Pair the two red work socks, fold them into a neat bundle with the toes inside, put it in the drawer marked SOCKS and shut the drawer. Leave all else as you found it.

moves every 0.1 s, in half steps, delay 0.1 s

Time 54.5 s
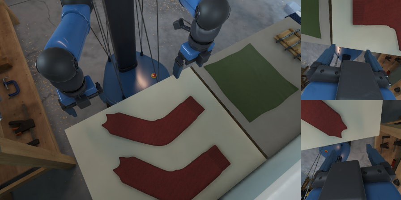C565 R455633304500600500414500449094e445592381 L541623338500600500414500449094e537587415

hold
B501500495
B504499481
B508497464
B510495451
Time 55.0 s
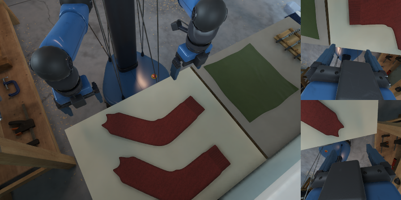C565 R450632304500600500412500453094e443592381 L537623335500600500412500453094e537587413

B512494442
B513494438
B512495441
B510496450
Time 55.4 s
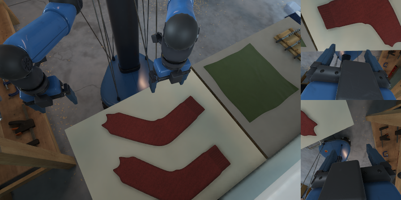C565 R427633305500600500405500469094e435592383 L518623320500600500405500470094e533587397

L502498504 B507497464
B504499481
hold
hold
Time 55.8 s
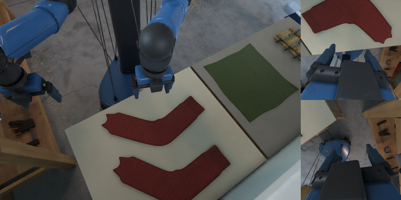C565 R415633308500600500402500478094e430592385 L507623314500600500402500479094e528587388

hold
hold
hold
R502500496500500500460 L502500496500500500460
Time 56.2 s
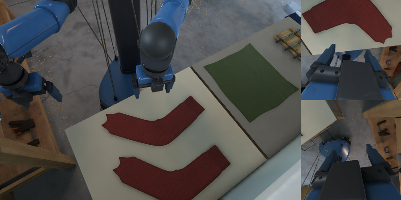C565 R416633308500600500402500478094e430592385 L508623314500600500402500478094e528587388

R522502482496506500460 L520506482496496498460
R546504466494512500460 L540510466492494496460
R569506451492516502500 L561516451488490496460
R583508439488520502460 L573520439486488494463
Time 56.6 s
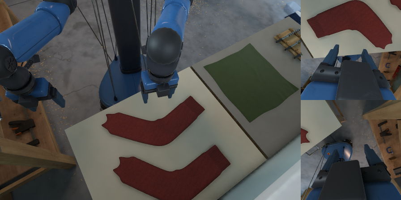C565 R423633302499600497401499484074e430592383 L514625309502600496403501475066e529587387

R587510435488522500469 L577520433484488494500
R585510433488522500500 L577518431482488494500
R587508433488522500500 L577518433484488492500
R587508435486522500500 L579518433484488492500
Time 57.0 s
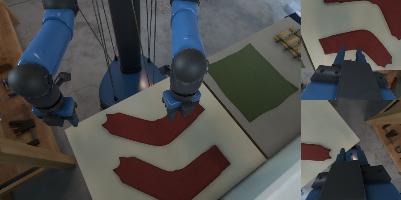C565 R442636288497599489400497501036e434591374 L531630294507599485406502466036e533585382

R587508435486522500500 L579520433482488494500
R587508435488522500500 L579520433482486494500
R587506433488522500500 L579518433482486492500
R585508433486522500500 L577518433482488492500
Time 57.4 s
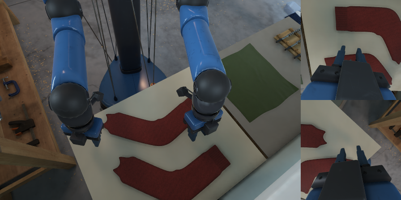C565 R461638273493598480402497519036e441587363 L549635279514596474410502456036e537582375

R583508435488522500500 L575516435484488494500
R579506441488522500500 L571514441484488494500
R563504453490516500500 L557512453488492494500
R542502468494510500500 L538508468492494496500
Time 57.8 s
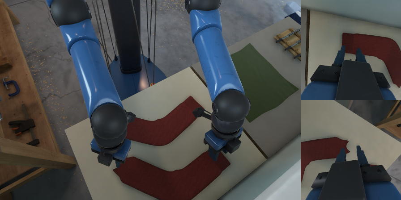C565 R479640259489596473406499535036e452578349 L565639265522591465414501448036e542576365

R520500484496506498500 L518502484494496498500
R504498496 L504498496
R498498500
hold
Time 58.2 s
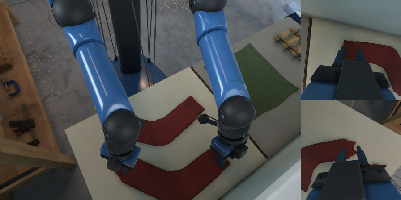C565 R483640256488595472408500538036e456574344 L568639262523590463416500446036e544573362

hold
hold
R502520498 L502520502500498500500
R502538498500498502500 L502540504
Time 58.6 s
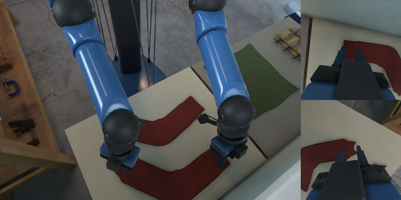C565 R483640256489595472408500538036e456574344 L568640262524590463416500446036e544573362

R502540500 L504542504500498500500
R502534500 L504534504500496500500
R502526498 L502526502
R500520500 L500520502
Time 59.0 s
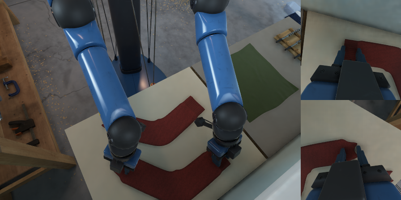C565 R484649256488595472407499537036e457572342 L569649263524590464417500444036e545571360

R500510502 L498510502
R498508504500500500500 L498508502
hold
hold
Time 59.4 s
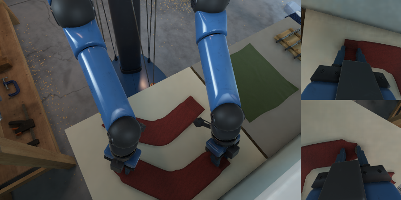C565 R484650256489595470407500537036e457571341 L569650263525590463417500444036e545570359

R500510500502500502492 L500508500500500500492
R502510500502500502484 L498510498500500500490
R504510500 L494510496502500502490
R506510498502500500482 L492510496
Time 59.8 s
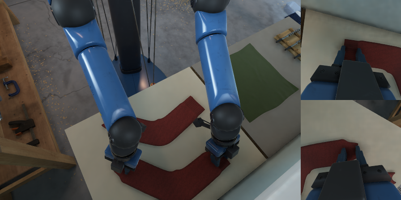C565 R485650255489595470407500537023e458570341 L569650263525589463417500444036e545570358

R506510498 L492510496500500502490
R506510498502500502494 L492510496500500500490
R508510498500500502494 L490510496502502500490
R506510498502500502495 L492510496502500502492
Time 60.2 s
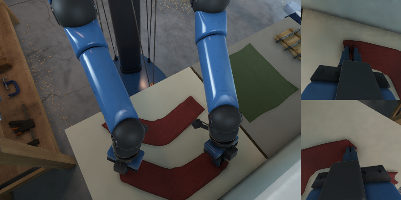C565 R486650255488595471407500537003e459569339 L567650261525589463417500444014e544569357

R508510498 L492510496502500502493
R506510498 L494510496
R504508498500500500500
L498508500
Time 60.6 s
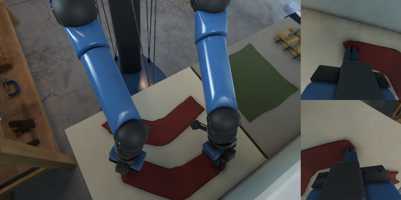C565 R487650254488595471407500537002e461567338 L566650261525590463417500445005e544567355

R500506500 L498506500500500500495
R500502502 L500502500
R500490504 L498490504
R500474508 L496474510
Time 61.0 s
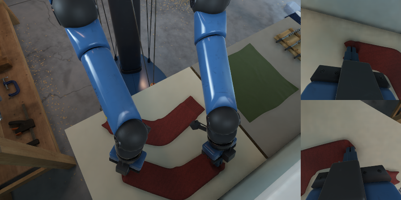C565 R488649254488595471407500537002e460568339 L566649261525590464417500445003e543569357

R498452516 L494452516
R498434522 L490434520
R498432524 L490432522
R498442520 L492440518
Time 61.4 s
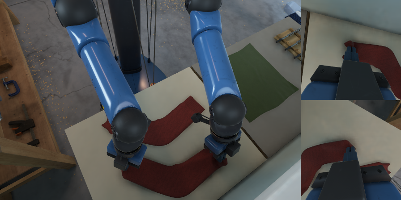C565 R487638258488595471407500537002e458573345 L564638264524590463417500445003e542575364

R498468510 L496466510
hold
R500500498
hold
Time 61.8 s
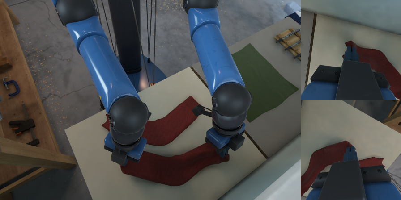C565 R487632260488595471407500537002e457576348 L563632266525590464417500445003e542577367

hold
hold
hold
L498498500
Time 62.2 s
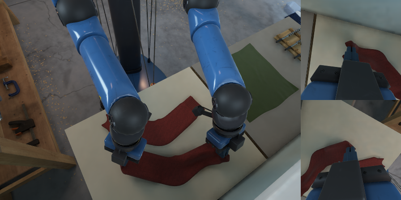C565 R487632260488595471407500537002e457576347 L563632266525590463417500445003e542577367

L500498500
hold
R498498502
hold
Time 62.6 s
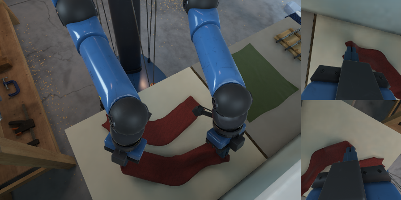C565 R487632260488595471407500537002e457576347 L563632266525590464417500445003e542577367

hold
hold
R490496520500496500500 L488496534500496500500
R478492542500490500500 L477492568500490500500
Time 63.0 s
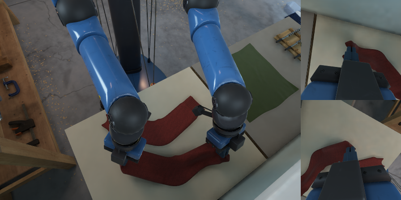C565 R487632260488595471407500537002e456576348 L563631267525590464417500444003e542577367

R469490560500488500500 L471490590500488500500
R465490566500488500500 L469490600500488500500
R465504570500488500500 L469504600500488500500
R469522572502490500500 L469522596502490500500
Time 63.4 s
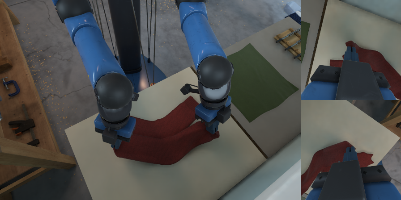C565 R479631276492595470404500527002e447586364 L556630289528590466423500436003e538588389

R473542572 L473544588
R477556568 L477558578
R481556556 L481556562
R485546546 L485546548
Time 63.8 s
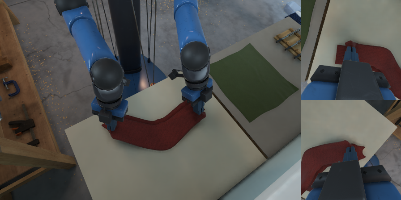C565 R474640289492595471403500525002e442590375 L551640305529590467424500435003e536592403

R490538536 L490538534
R492534526500500500540 L492532526500500502527
R494520514 L496520516
R496506504 L500506506
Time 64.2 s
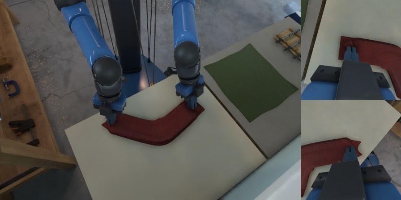C565 R472648296492595470403500525002e438592383 L549648312528590467424500435003e536593411

R494500500504500496500 L504502504
R490498498506500492500 L508500506
R488498496506500492500 L510500508
R488502498506498496500 L514500512
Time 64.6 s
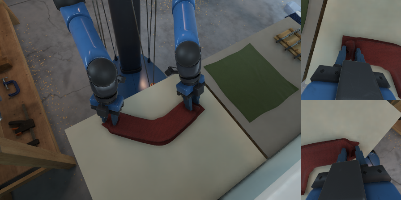C565 R470648296496596473403503525037e437592384 L550648314528590467424500435030e537593413

R494510498504500498500 L516498514
R498516500 L520496516
R500510500 L530490524504498504500
L542478532510500508512
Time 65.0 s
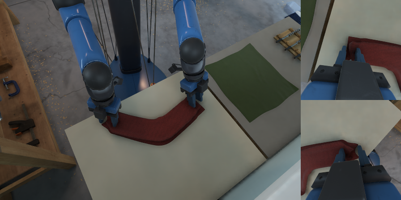C565 R469650296497597475403504525042e437592383 L554648317527591468424500435030e537593416

L556468543516500512500
L563464551518500514500
L556468545516500512500
L542476532512500508500
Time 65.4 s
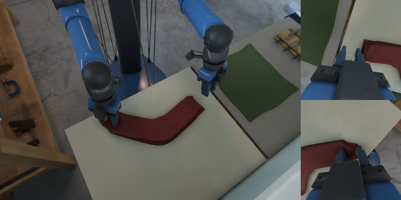C565 R469650296498597475403504525042e437592383 L566640327518596478424499435038e537593417

L522486516506500504500
L506496504
hold
hold
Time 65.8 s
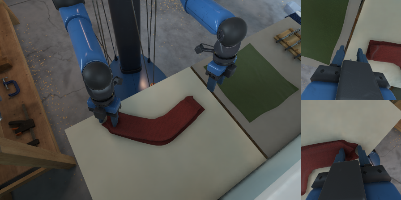C565 R469650296498597475403504525042e437592383 L571638330515597481424499435042e537593416

hold
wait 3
L502500498
hold
L500500498
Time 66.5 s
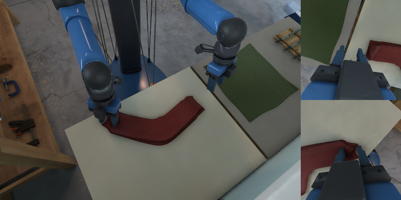C565 R469650296498597475403504525042e437592383 L571638330516597481424500435042e537593416

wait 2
R500506500502500500491
R502506500502500500481
R506506498500500502500
R510506498500500502471
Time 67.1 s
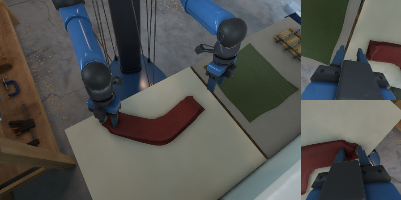C565 R469650296498597476403505525042e437592383 L571638330516597481424500435042e537593416

R512506498
R510508498500500502490
R508508498500500502492
R508508498502500500494
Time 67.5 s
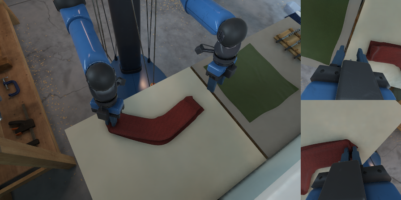C565 R472650295498597475403504525013e438592381 L571638330516597481424500435042e537593416

R508508498502500500494
R508508498500500502494
R504506500
hold
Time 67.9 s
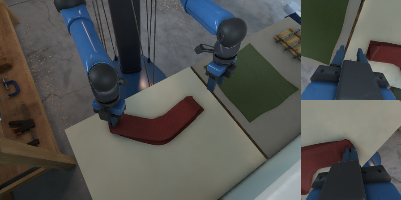C565 R473650294497597476403504525005e439591380 L571638330516597481424500435042e537593416

R500504500
R502500500
R508486498500498502500
R516468496502494504500
R526448492502492508500
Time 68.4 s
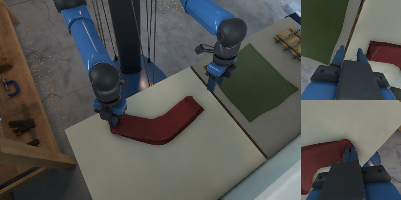C565 R474649294497597476403503525005e439591380 L571638330516597481424500435042e537593416

R538432490502490510500
R558434487502484510500
R570444481502480512500
R570456481502480510500
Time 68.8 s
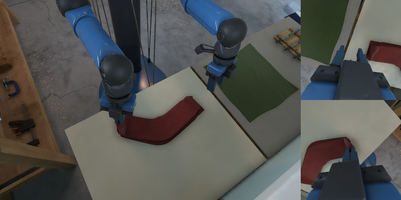C565 R483636292492597476401496516005e445589373 L571638330516597481424500435042e537593416

R562468485502484508500
R536484492500490504500 L500500500
R510494498
hold
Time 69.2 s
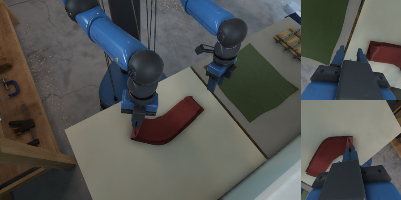C565 R496628289489596476401490504005e454585365 L571638330516597481424500435042e537593416

hold
R500500500
hold
R502502498
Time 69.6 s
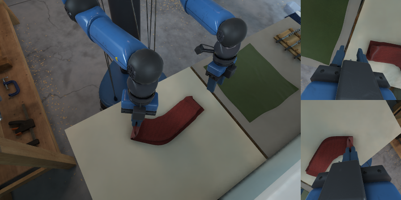C565 R496628289489596476401490504005e454585365 L571638330516597481424500435042e537593416

R502502498
hold
hold
hold
R534508504500490506500
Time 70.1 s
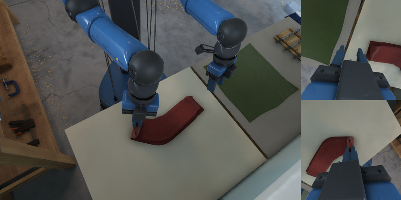C565 R496629288489596476401490504005e454585365 L571638330516597481424500435042e537593416

R566516507500482510500
R576526507500480510500
R572536509500482508500
R560544509500486504500
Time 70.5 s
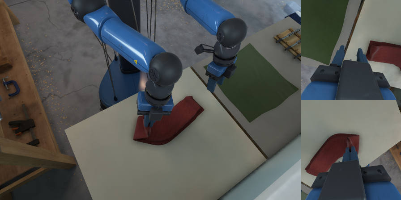C565 R507632289486596475402484493005e461582363 L571638330516597481424500435042e537593416

R546550509500490500500
R534550506500492498500
R528542506500494496517
R518524504502496488500
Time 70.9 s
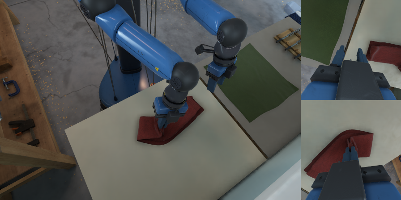C565 R519643291486595474403482484005e468578361 L571638330516597481424500435042e537593416

R510506500504498478500
R506502500504500472500
R508502502504500472500
R516502504504500476500
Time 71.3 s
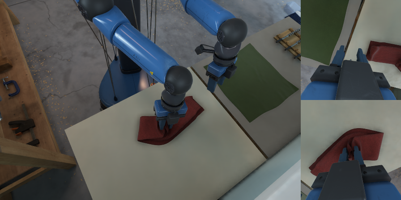C565 R522647292501597476402496483022e465580362 L571638330516597481424500435042e537593416

R526500504504500478500
R532500506502500484500
R536500506
R536496506500500498500
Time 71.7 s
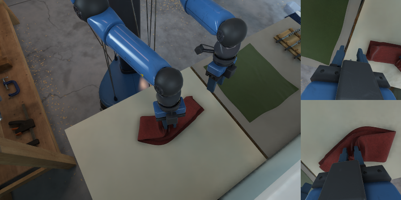C565 R527647293516596478402512483022e462581363 L571638330516597481424500435042e537593416

R534488506
R522468506500500504500
R502452502498498510500
R466456496494488514500
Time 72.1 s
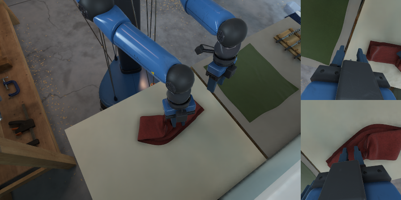C565 R534643294515596478402512483022e467579361 L571638330516597481424500435042e537593416

R428470493490480514510
R402486491488476512500
R392498489488472512500 L494500498
R390502489488472512500 L476500480
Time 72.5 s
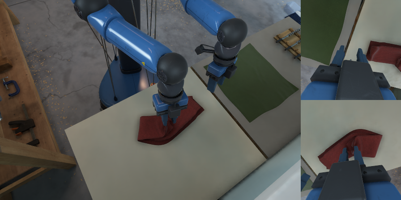C565 R520636292510596473405501470022e459584366 L571638330516597481424500435042e538593416

R390502489488472512500 L456500460500500502500
R390502489488472512500 L439502445498500504500
R392502487486474510500 L429502439
R392502489486474510500 L437500447498500502500
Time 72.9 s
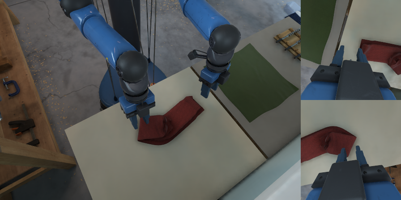C565 R493636290508593465416488448032e442591378 L560639320514597481424498435042e538592408

R392500489488474512500 L454500462
R394500489488474512500 L476500480
R394500491488472512500
R396500491488472512500
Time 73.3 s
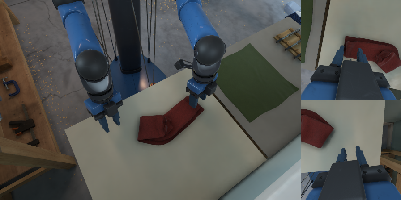C565 R472637287509591459428478435032e436592385 L551639313514597480424498435042e538592404

R404500489488476510500
R424500491490482508500
R446500495492486506500
R474500498
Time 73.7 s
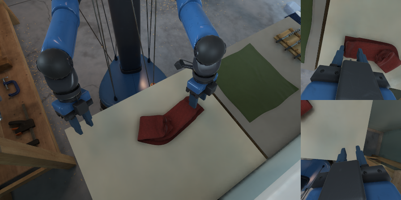C565 R451637285511588453443467425032e432593392 L551639313514597480424497435042e538592404

R494500498
hold
hold
hold
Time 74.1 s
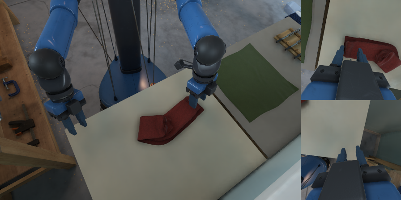C565 R447637285511587452445465424032e432593393 L552639313513597480424497435042e538592404

hold
R498498502
L498500502
hold
hold
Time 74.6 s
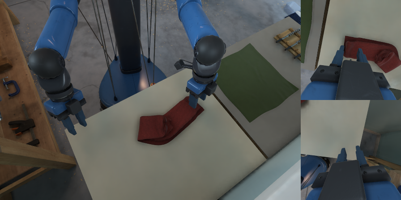C565 R447637285511587452445465424032e432593393 L551639313514597480424497435042e538592404

L500498500
hold
R500500498496492504500 L500510500
R500498498492480508500 L498532500500502502500
R500498498488472510500 L498544502
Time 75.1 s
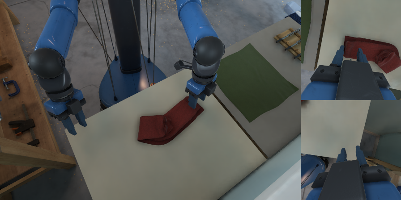C565 R447637285512586451450462422032e432593393 L551641313513597480424497435042e538592404

R500498498486470510500 L498540502498502500500
R502500500486470512500 L498532502498502500500
R502498498486470512500 L500526502
R502498498486470510500 L500518500500502500491
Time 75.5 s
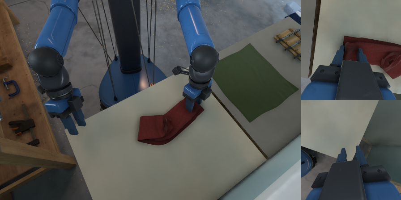C565 R448636284517582445472450418032e431593396 L551649313512597479423496436042e538592405

R502500498486470510500
R502500498488470512500 L498506498500500500490
R502498498486470512500 L494506494500500500490
R502500498486470510500 L492506494500500500490
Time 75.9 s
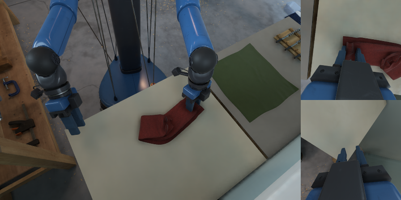C565 R448636284523578442497441420032e431593398 L550650313512597479423496437027e538592405

R504500498486470510500 L492506494500500500490
R504498498486470512500 L490506492500500500490
R502500498488472512500 L490506492500500500492
R502500498488470512500 L492506494500500500494
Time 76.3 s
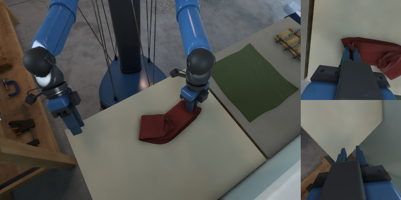C565 R449636284531573440520433429032e432593399 L548650311513597479423496437008e538592404

R502500498486470510500 L494506496
R502500498490478508500 L496504496
R502500500496490504500
L498502500
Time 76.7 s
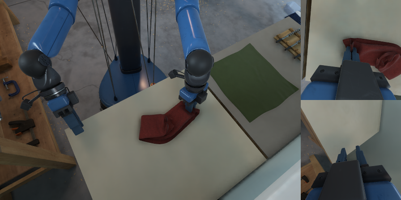C565 R449636284537571440537429440032e432593399 L547650311513597479423496437007e537592403

L498500500
L496492498502500500500
L492480494502502498500
L486462488504506496500
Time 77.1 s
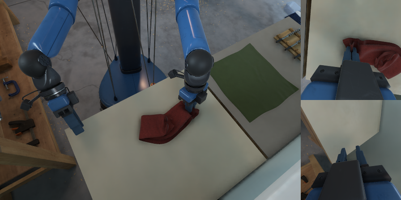C565 R449636284537571440537429440032e432593399 L547649310513597480423497437007e537592402

L478444482506508494500
L466438472506514490500
L452444461506520490500
L448454457506520490500
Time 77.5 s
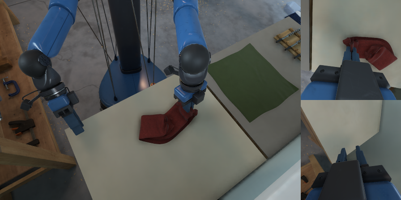C565 R449636284537571440537429440032e432593399 L539635304517597482416505446007e535589393

L450466457506520492500
L464478470504514496500
L484490488502506498500
R500498500 L496498498500502500500
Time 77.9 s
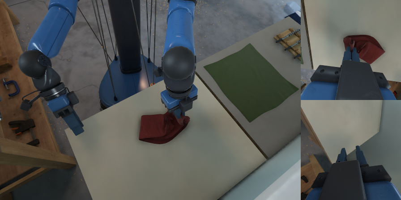C565 R449636284537571440537429440032e432593399 L531630297520597483411510455007e532587386

hold
hold
hold
L474506492500508496500
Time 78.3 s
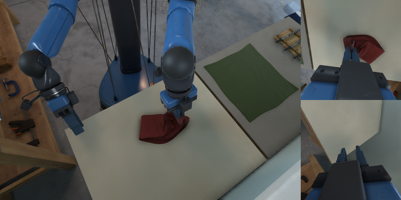C565 R449636284537571440537429440032e432593399 L531630297519597483411510455007e532587385

L448514483502518492500
L438520479504522490500
L438526481504520492500
L446534483500516496500
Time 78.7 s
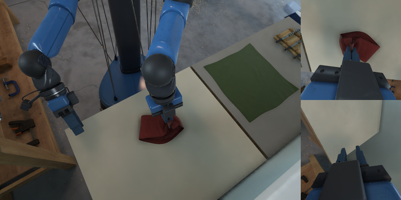C565 R449636284537571440537429440032e432593399 L520634294523596482407516467006e528585382

L456538488500512500500
L466538492500508500500
L474532494498506502516
L484518498498504508500
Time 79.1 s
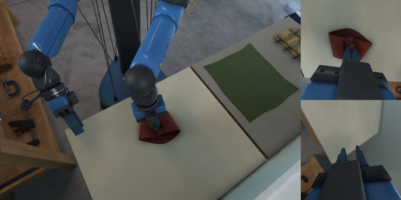C565 R449636284537571440537429440032e432593399 L511642291523595481405518475006e524583378

L492504498496502514500
L496498498496500518500
L492498500496500518500
L482498496496500514500
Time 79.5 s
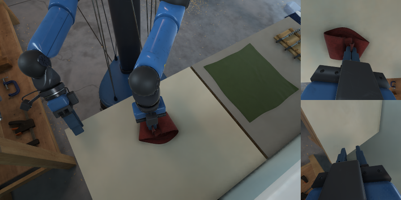C565 R449636284537571440537429440032e432593399 L509644290512597478403506475006e525583380

L476498494498500510500
L470492492498500506500
L468486492498502502500
L478474498500516500500
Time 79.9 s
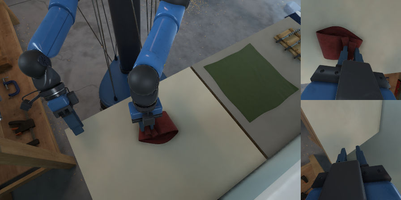C565 R449636284537571440537429440032e432593399 L503643289506597476403500476022e525583379

L498464504500530500500
L524472510500534500500
L546486513500536500500
L558496515500536500500
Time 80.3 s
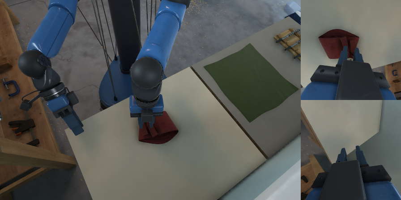C565 R449636284537571440537429440032e432593399 L505637290500597475400500497022e526584381

L558502515500536500500
L544514512500536500500
L524524508500536498500
L496532498500536498500
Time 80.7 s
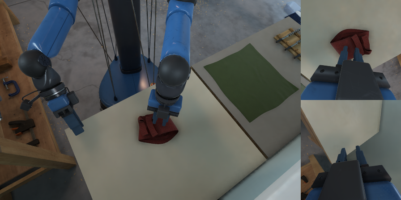C565 R449636284537571440537429440032e432593399 L516638293493597476403500526022e532587386

L466532492500534500500
L444520485500534500500
L432510483500534500500
L428502483500534500500
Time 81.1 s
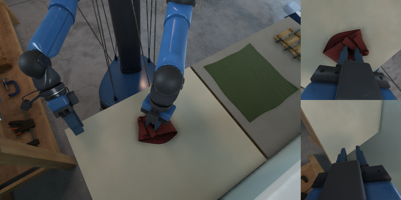C565 R449636284537571440537429440032e432593399 L507644291488597479414500551022e530585383

L432496483500534500500
L442486485500534500500
L458474492500534500500
L486462496500536500500
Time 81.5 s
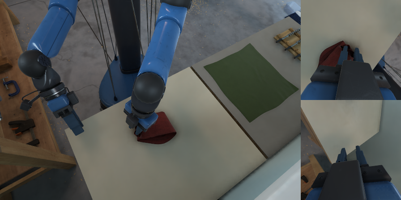C565 R449636284537571440537429440032e432593399 L493642287483597483430500572022e525581375

L512456502500536500540
L542468508500536500540
L568484513500536500540
L578492513500536502540
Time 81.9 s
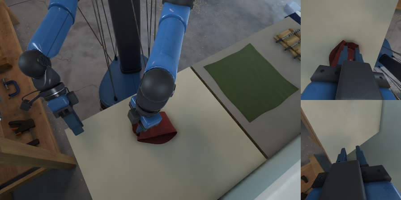C565 R449636284537571440537429440032e432593399 L498635288479597488453501588023e527580373

L576492511500534500540
L566494511500530498540
L550494509500524500536
L528496506502514500500
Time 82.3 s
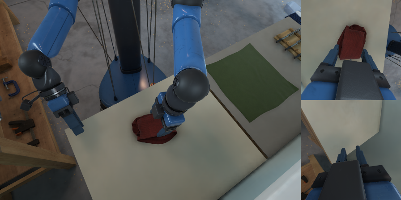C565 R449636284537571440537429440032e432593399 L514633291476597493477501597080e533581374

hold
hold
L500500500
hold
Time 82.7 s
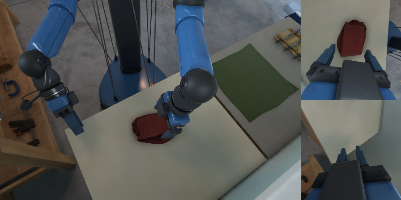C565 R449636284537571440537429440032e432593399 L516633291476597495480500598094e535581374

hold
L488518500
L476538500
L470550500
L468556498
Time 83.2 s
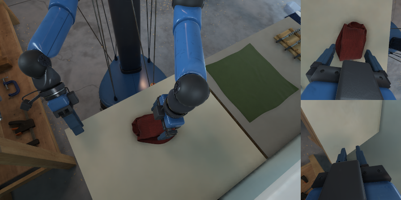C565 R449636284537571440537429440032e432593399 L513639291476597495480500598094e534581373

L476554498
L490544500
L498526500
L500510500498500500490
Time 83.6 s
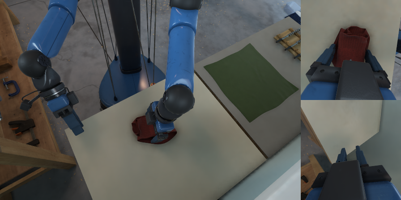C565 R449636284537571440537429440032e432593399 L509650291476597495480500598094e532580372

L500502500500500500490
L498502500500500500490
L496502500500500500490
R500500500 L496502502500500500490
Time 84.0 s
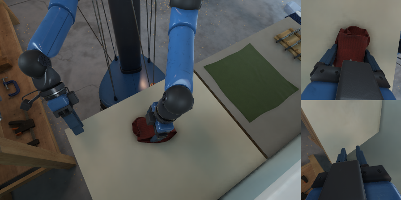C565 R449636284537571440537429440032e432593399 L509650290476597494480501598079e532580372

L498500502502500500490
L500498502502500500490
L500498502500500500490
L500498500500500500490
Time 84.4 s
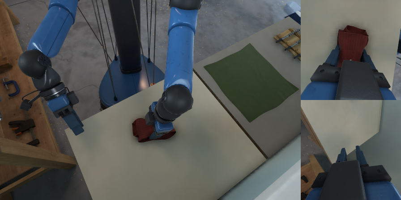C565 R449636284537571440537429440032e432593399 L508650291477597495480501598059e531580372

L498498500500500500490
L498498500500500500490
L500500500500500500490
L500500500500500500490
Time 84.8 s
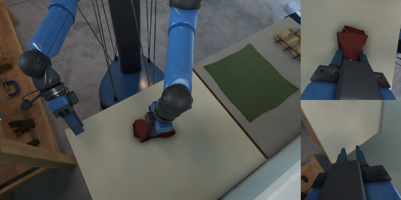C565 R449636284537571440537429440032e432593399 L508650291477597495480501598040e531580372

L500500500500500500490
L500500500500500500490
L500500500500500500490
hold
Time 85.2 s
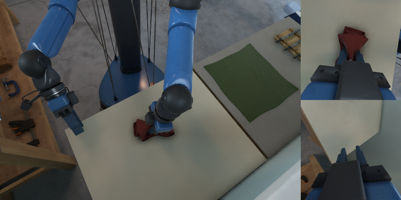C565 R449636284537571440537429440032e432593399 L508650291477597495480501598022e531580372

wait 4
L500498500502500500492
L500492500
L502482500500500500492
L502472502
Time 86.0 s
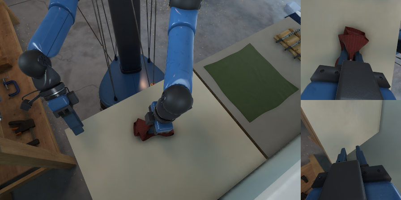C565 R449636284537571440537429440032e432593399 L508649291477597495480500598020e531580372

L506454502
L510440502
L512440502
L510452504
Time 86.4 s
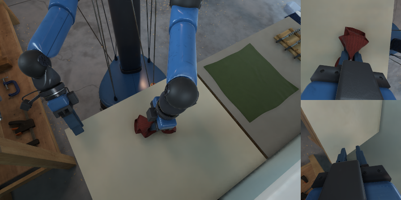C565 R449636284537571440537429440032e432593399 L510639291477597495480501598018e532581373

L506472502
hold
hold
hold
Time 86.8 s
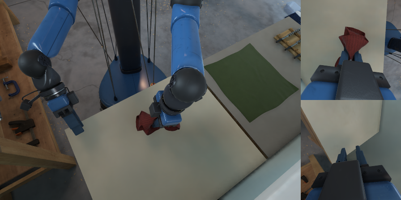C565 R449636284537571440537429440032e432593399 L511632291477597495480500598018e533581374

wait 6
B498500500
B488501500
B473502500
B460503500
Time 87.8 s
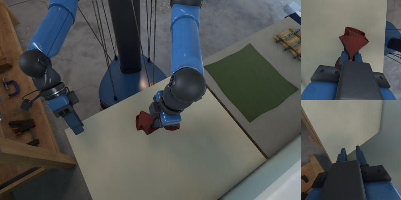C565 R449636285537571440537430439032e432593401 L511633292477597495480500598018e532581376

B452503499
B450503499
B455503500
B466502500
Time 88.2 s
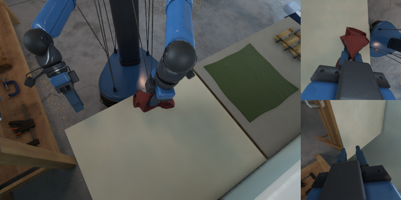C565 R445635306537571440537429440032e428593421 L507632314477597495480501598018e529581395

B482501500
hold
hold
hold
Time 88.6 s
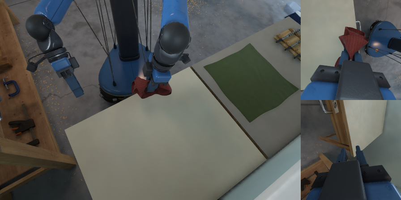C565 R444635316537571440537429440032e427593430 L506632323477597494480501598018e528581405

hold
L500494508
hold
hold
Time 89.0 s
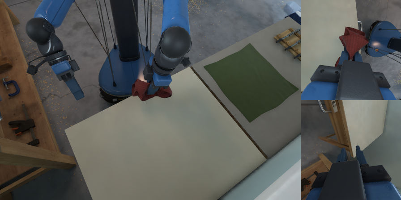C565 R444636315537571440537429440032e427593430 L506633322477597495480500598018e528581405

hold
hold
hold
hold
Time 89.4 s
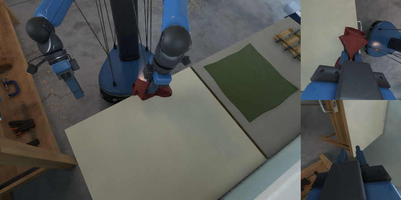C565 R444636315537571440537430440032e427593430 L506633322477597495480500598018e528581405

R502500504 L504498506
R518514512 L526498516
R536530524 L550500530
R554544535 L570500543
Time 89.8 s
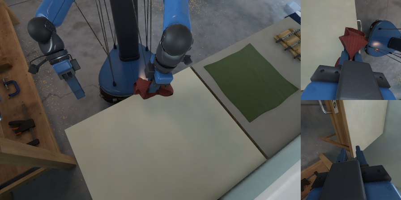C565 R446637316537571440537429440032e427593431 L509632324477597495480500598018e529582406

R566552541 L580500549
R568554545 L568498543
R568554545 L550500532
R568558545 L526500516
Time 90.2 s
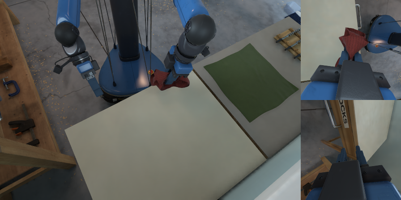C565 R459648324537571440537430440032e425592437 L524632333476597495480501598018e534586416

R568558543
R566556541498502500500
R562550539
R552538532
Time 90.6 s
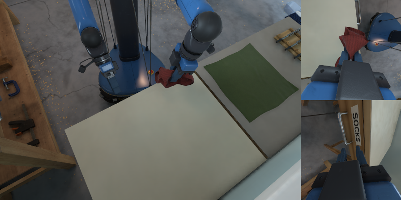C565 R474661334536571439537429440032e421592438 L527632335477597495480500598018e535587417

R538528524 L500500502
R518514512
R504504504
hold
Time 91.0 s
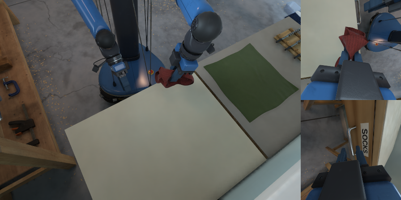C565 R483668339536570439537429440032e421592435 L528633336477597495480500598018e535587417

hold
R506512488
R512524478
R514528472502498500500
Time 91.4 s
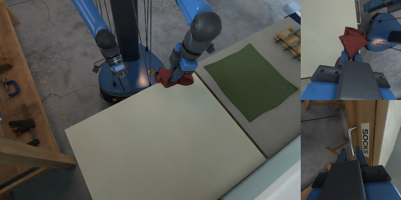C565 R483669338536570439537429440032e422592433 L527633336477597495480500598018e535587417

R514530474
R512528476
R510524480500500500468
R506514488
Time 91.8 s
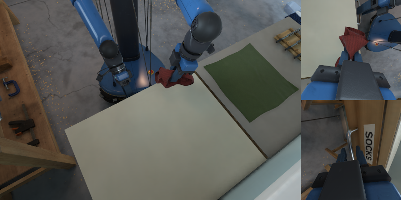C565 R486676332537571440537429440032e427593425 L528633336477597495480500598018e535587417

R504504494
hold
R500500500
hold
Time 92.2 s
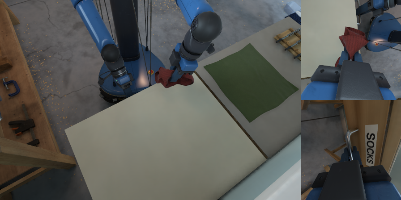C565 R488678330537571440537429440012e429593422 L527633336477597495480500598018e535587417

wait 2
R498502504
R490502518
R480502534
R465502556
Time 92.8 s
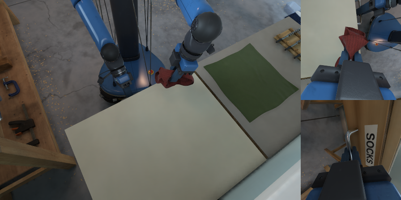C565 R486678332537571440537429440012e428593423 L528633335477597495480500598018e535587417

R457502570
R451502578
R451502578
R451502580
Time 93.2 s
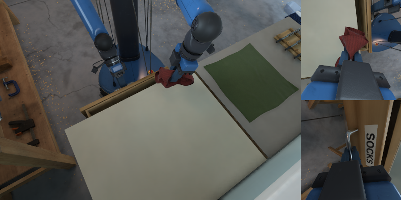C565 R477678347537571440537429440012e420592436 L528633336477597495480500598018e535587417

R451502578
R451502576
R455500574
R463500560
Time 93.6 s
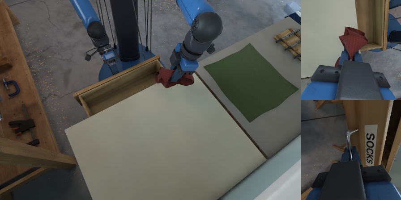C565 R467678363537571440537429440012e410588450 L528633336477597495480500598018e535587417

R474500542
R486500522
hold
hold
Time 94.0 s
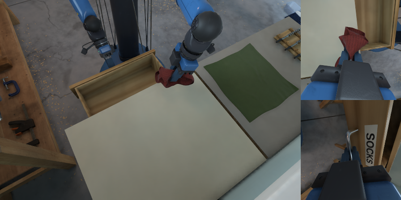C565 R463678371537571440537429440012e405585456 L528633336477597495480500598018e535587417

L472506508500494500500
L444512515500486500500
L422516523500480500500
L408520527500478502500
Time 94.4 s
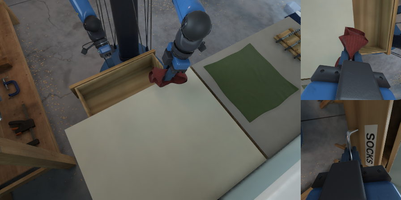C565 R463678371537571440537429440012e405585456 L520634338477597493473500596018e533588420

L402522529500476502500
L402524529500476504500
L406534527500474504500
L416548523500476502500
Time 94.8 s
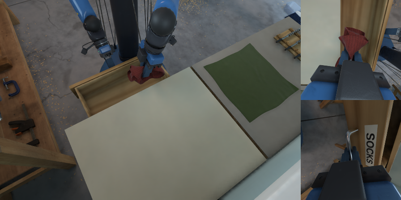C565 R463678371537571440537429440012e405585456 L498640345478597489456500590018e528590428

L440570513500486502500
L464590504
L480600498
L490598496
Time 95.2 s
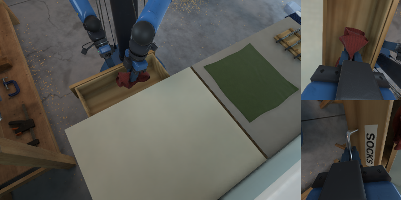C565 R463678371537571440537429440012e405585456 L486657347478597487448499586018e525591430

L494580496
L496560496
L500544498
L500532498498498500540
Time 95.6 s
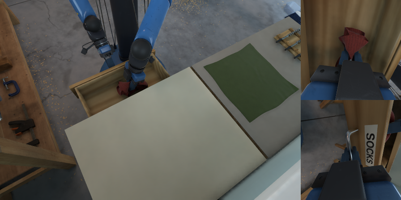C565 R463678371537571440538429440012e405585456 L485674346478597487448499586018e523589425

L500516500498498500540
L500504500500500500540
L500500500500500500540
L500500500500500500540
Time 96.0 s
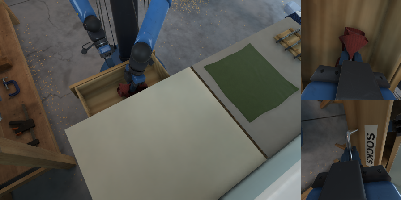C565 R463678371537571440537429440012e405585456 L485677346478597486448500586024e523589423

L500500500500500498540
L500498498500500500540
L498498500500500500534
L500500500
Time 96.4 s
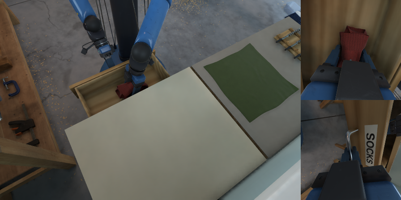C565 R463678371537571440537429440012e405585456 L485677346478597486448500585072e523589423

L500500500
hold
hold
L500498500
L500484500
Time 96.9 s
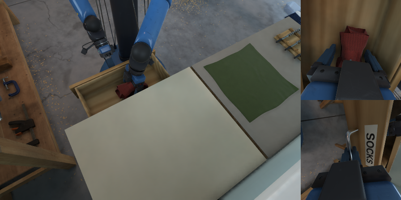C565 R463678371537571440537429440012e405585456 L485677346478597486448500585092e523589423

L502464502
L504444504
L506428504
L508416504
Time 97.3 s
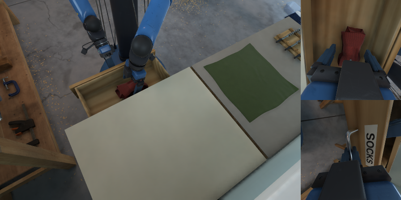C565 R463678371537571440537429440012e405585456 L486667347478597486448500585092e524590427

L512412508
L522416514
L532420520
L542428526
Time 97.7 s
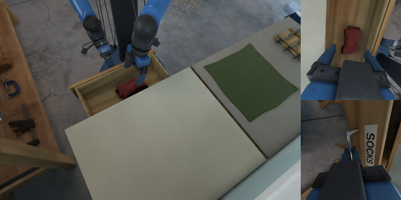C565 R463678371537571440537429440012e405585456 L490648349478597486448501585092e527591433

L544438526
L538454522
L528468518
L516482510
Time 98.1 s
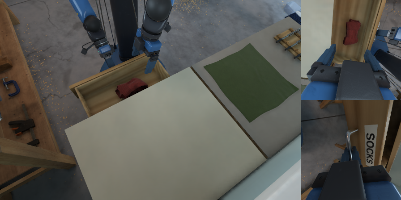C565 R463678371537571440537429440012e405585456 L499635355478597486448501585092e530592440

hold
hold
hold
R512502478
R526502454
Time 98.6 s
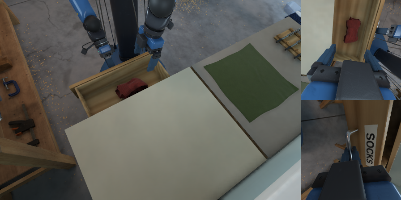C565 R463678370537571440537429440012e406585455 L500634355478597486448500585092e530592440

R541502428
R551502414
R555502407
R555502410
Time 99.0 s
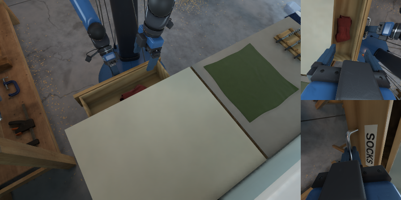C565 R471678357537571440537429440012e413589446 L500634356478597486448501585092e530592440

R549502418
R541502430
R530502448
R522502462
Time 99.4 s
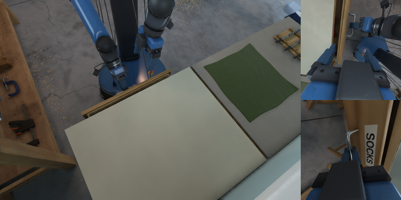C565 R482678339537571440537429440012e423593431 L500634356478597486448500585092e530592440

R516502472
R512502480
R508502486
R506502490
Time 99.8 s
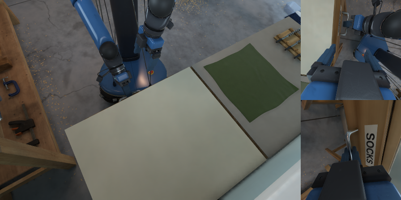C565 R486678333537571440537429440012e427593425 L500634356478597486448500585092e530592440

R506502490
R504502492
R504502494
hold
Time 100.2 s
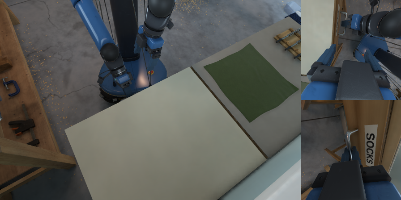C565 R487678331537571440537429440012e429593423 L500634356478597486448500585092e530592440

R502502496
R504502494
R504502494
R504502494
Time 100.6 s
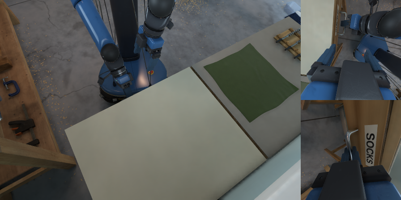C565 R487678331537571440537429440012e429593422 L500634356478597486448500585092e530592440

hold
hold
R500502498
R500502500500500498520
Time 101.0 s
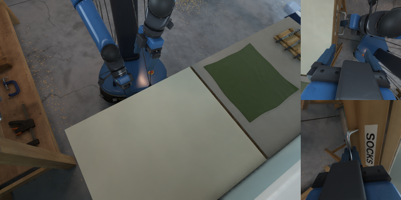C565 R488678330537571440538429440012e429593422 L500634356478597486448500585092e530592440

hold
hold
hold
hold
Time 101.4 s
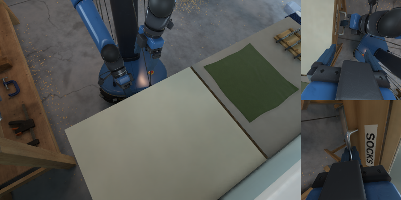C565 R488678330537571440537429440016e429593422 L500634356478597486448500585092e530592440

hold
R498496502
R492484516
R482470532
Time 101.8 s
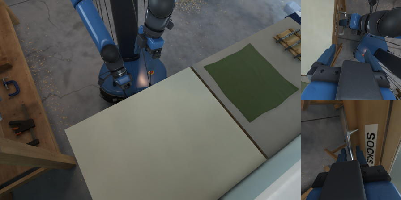C565 R487677331538571440537429440032e429593422 L500634355478597486448500585092e530592440

R470456548
R463446558500500500528
R467452554
R476464542
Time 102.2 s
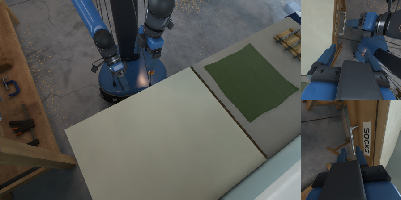C565 R480667342537571440537429440032e420592436 L500634355478597486448500585092e530592440

R486480522
hold
hold
hold
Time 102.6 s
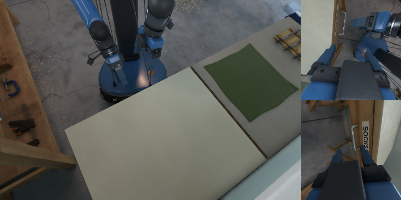C565 R478664346538571440537429440060e416591443 L500634355478597486448500585092e530592440

hold
hold
hold
hold
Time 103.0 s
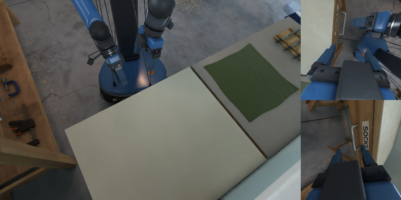C565 R478664346538571440537429440060e416591443 L500634355478597486448500585092e530592440

hold
hold
hold
hold
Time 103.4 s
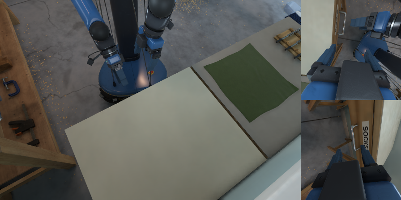C565 R478664346538571440537429440060e416591443 L500634355478597486448500585092e530592440

hold
hold
hold
hold
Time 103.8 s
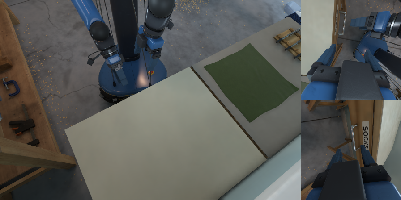C565 R478664346538571440537429440060e416591443 L500634355478597486448500585092e530592440

done
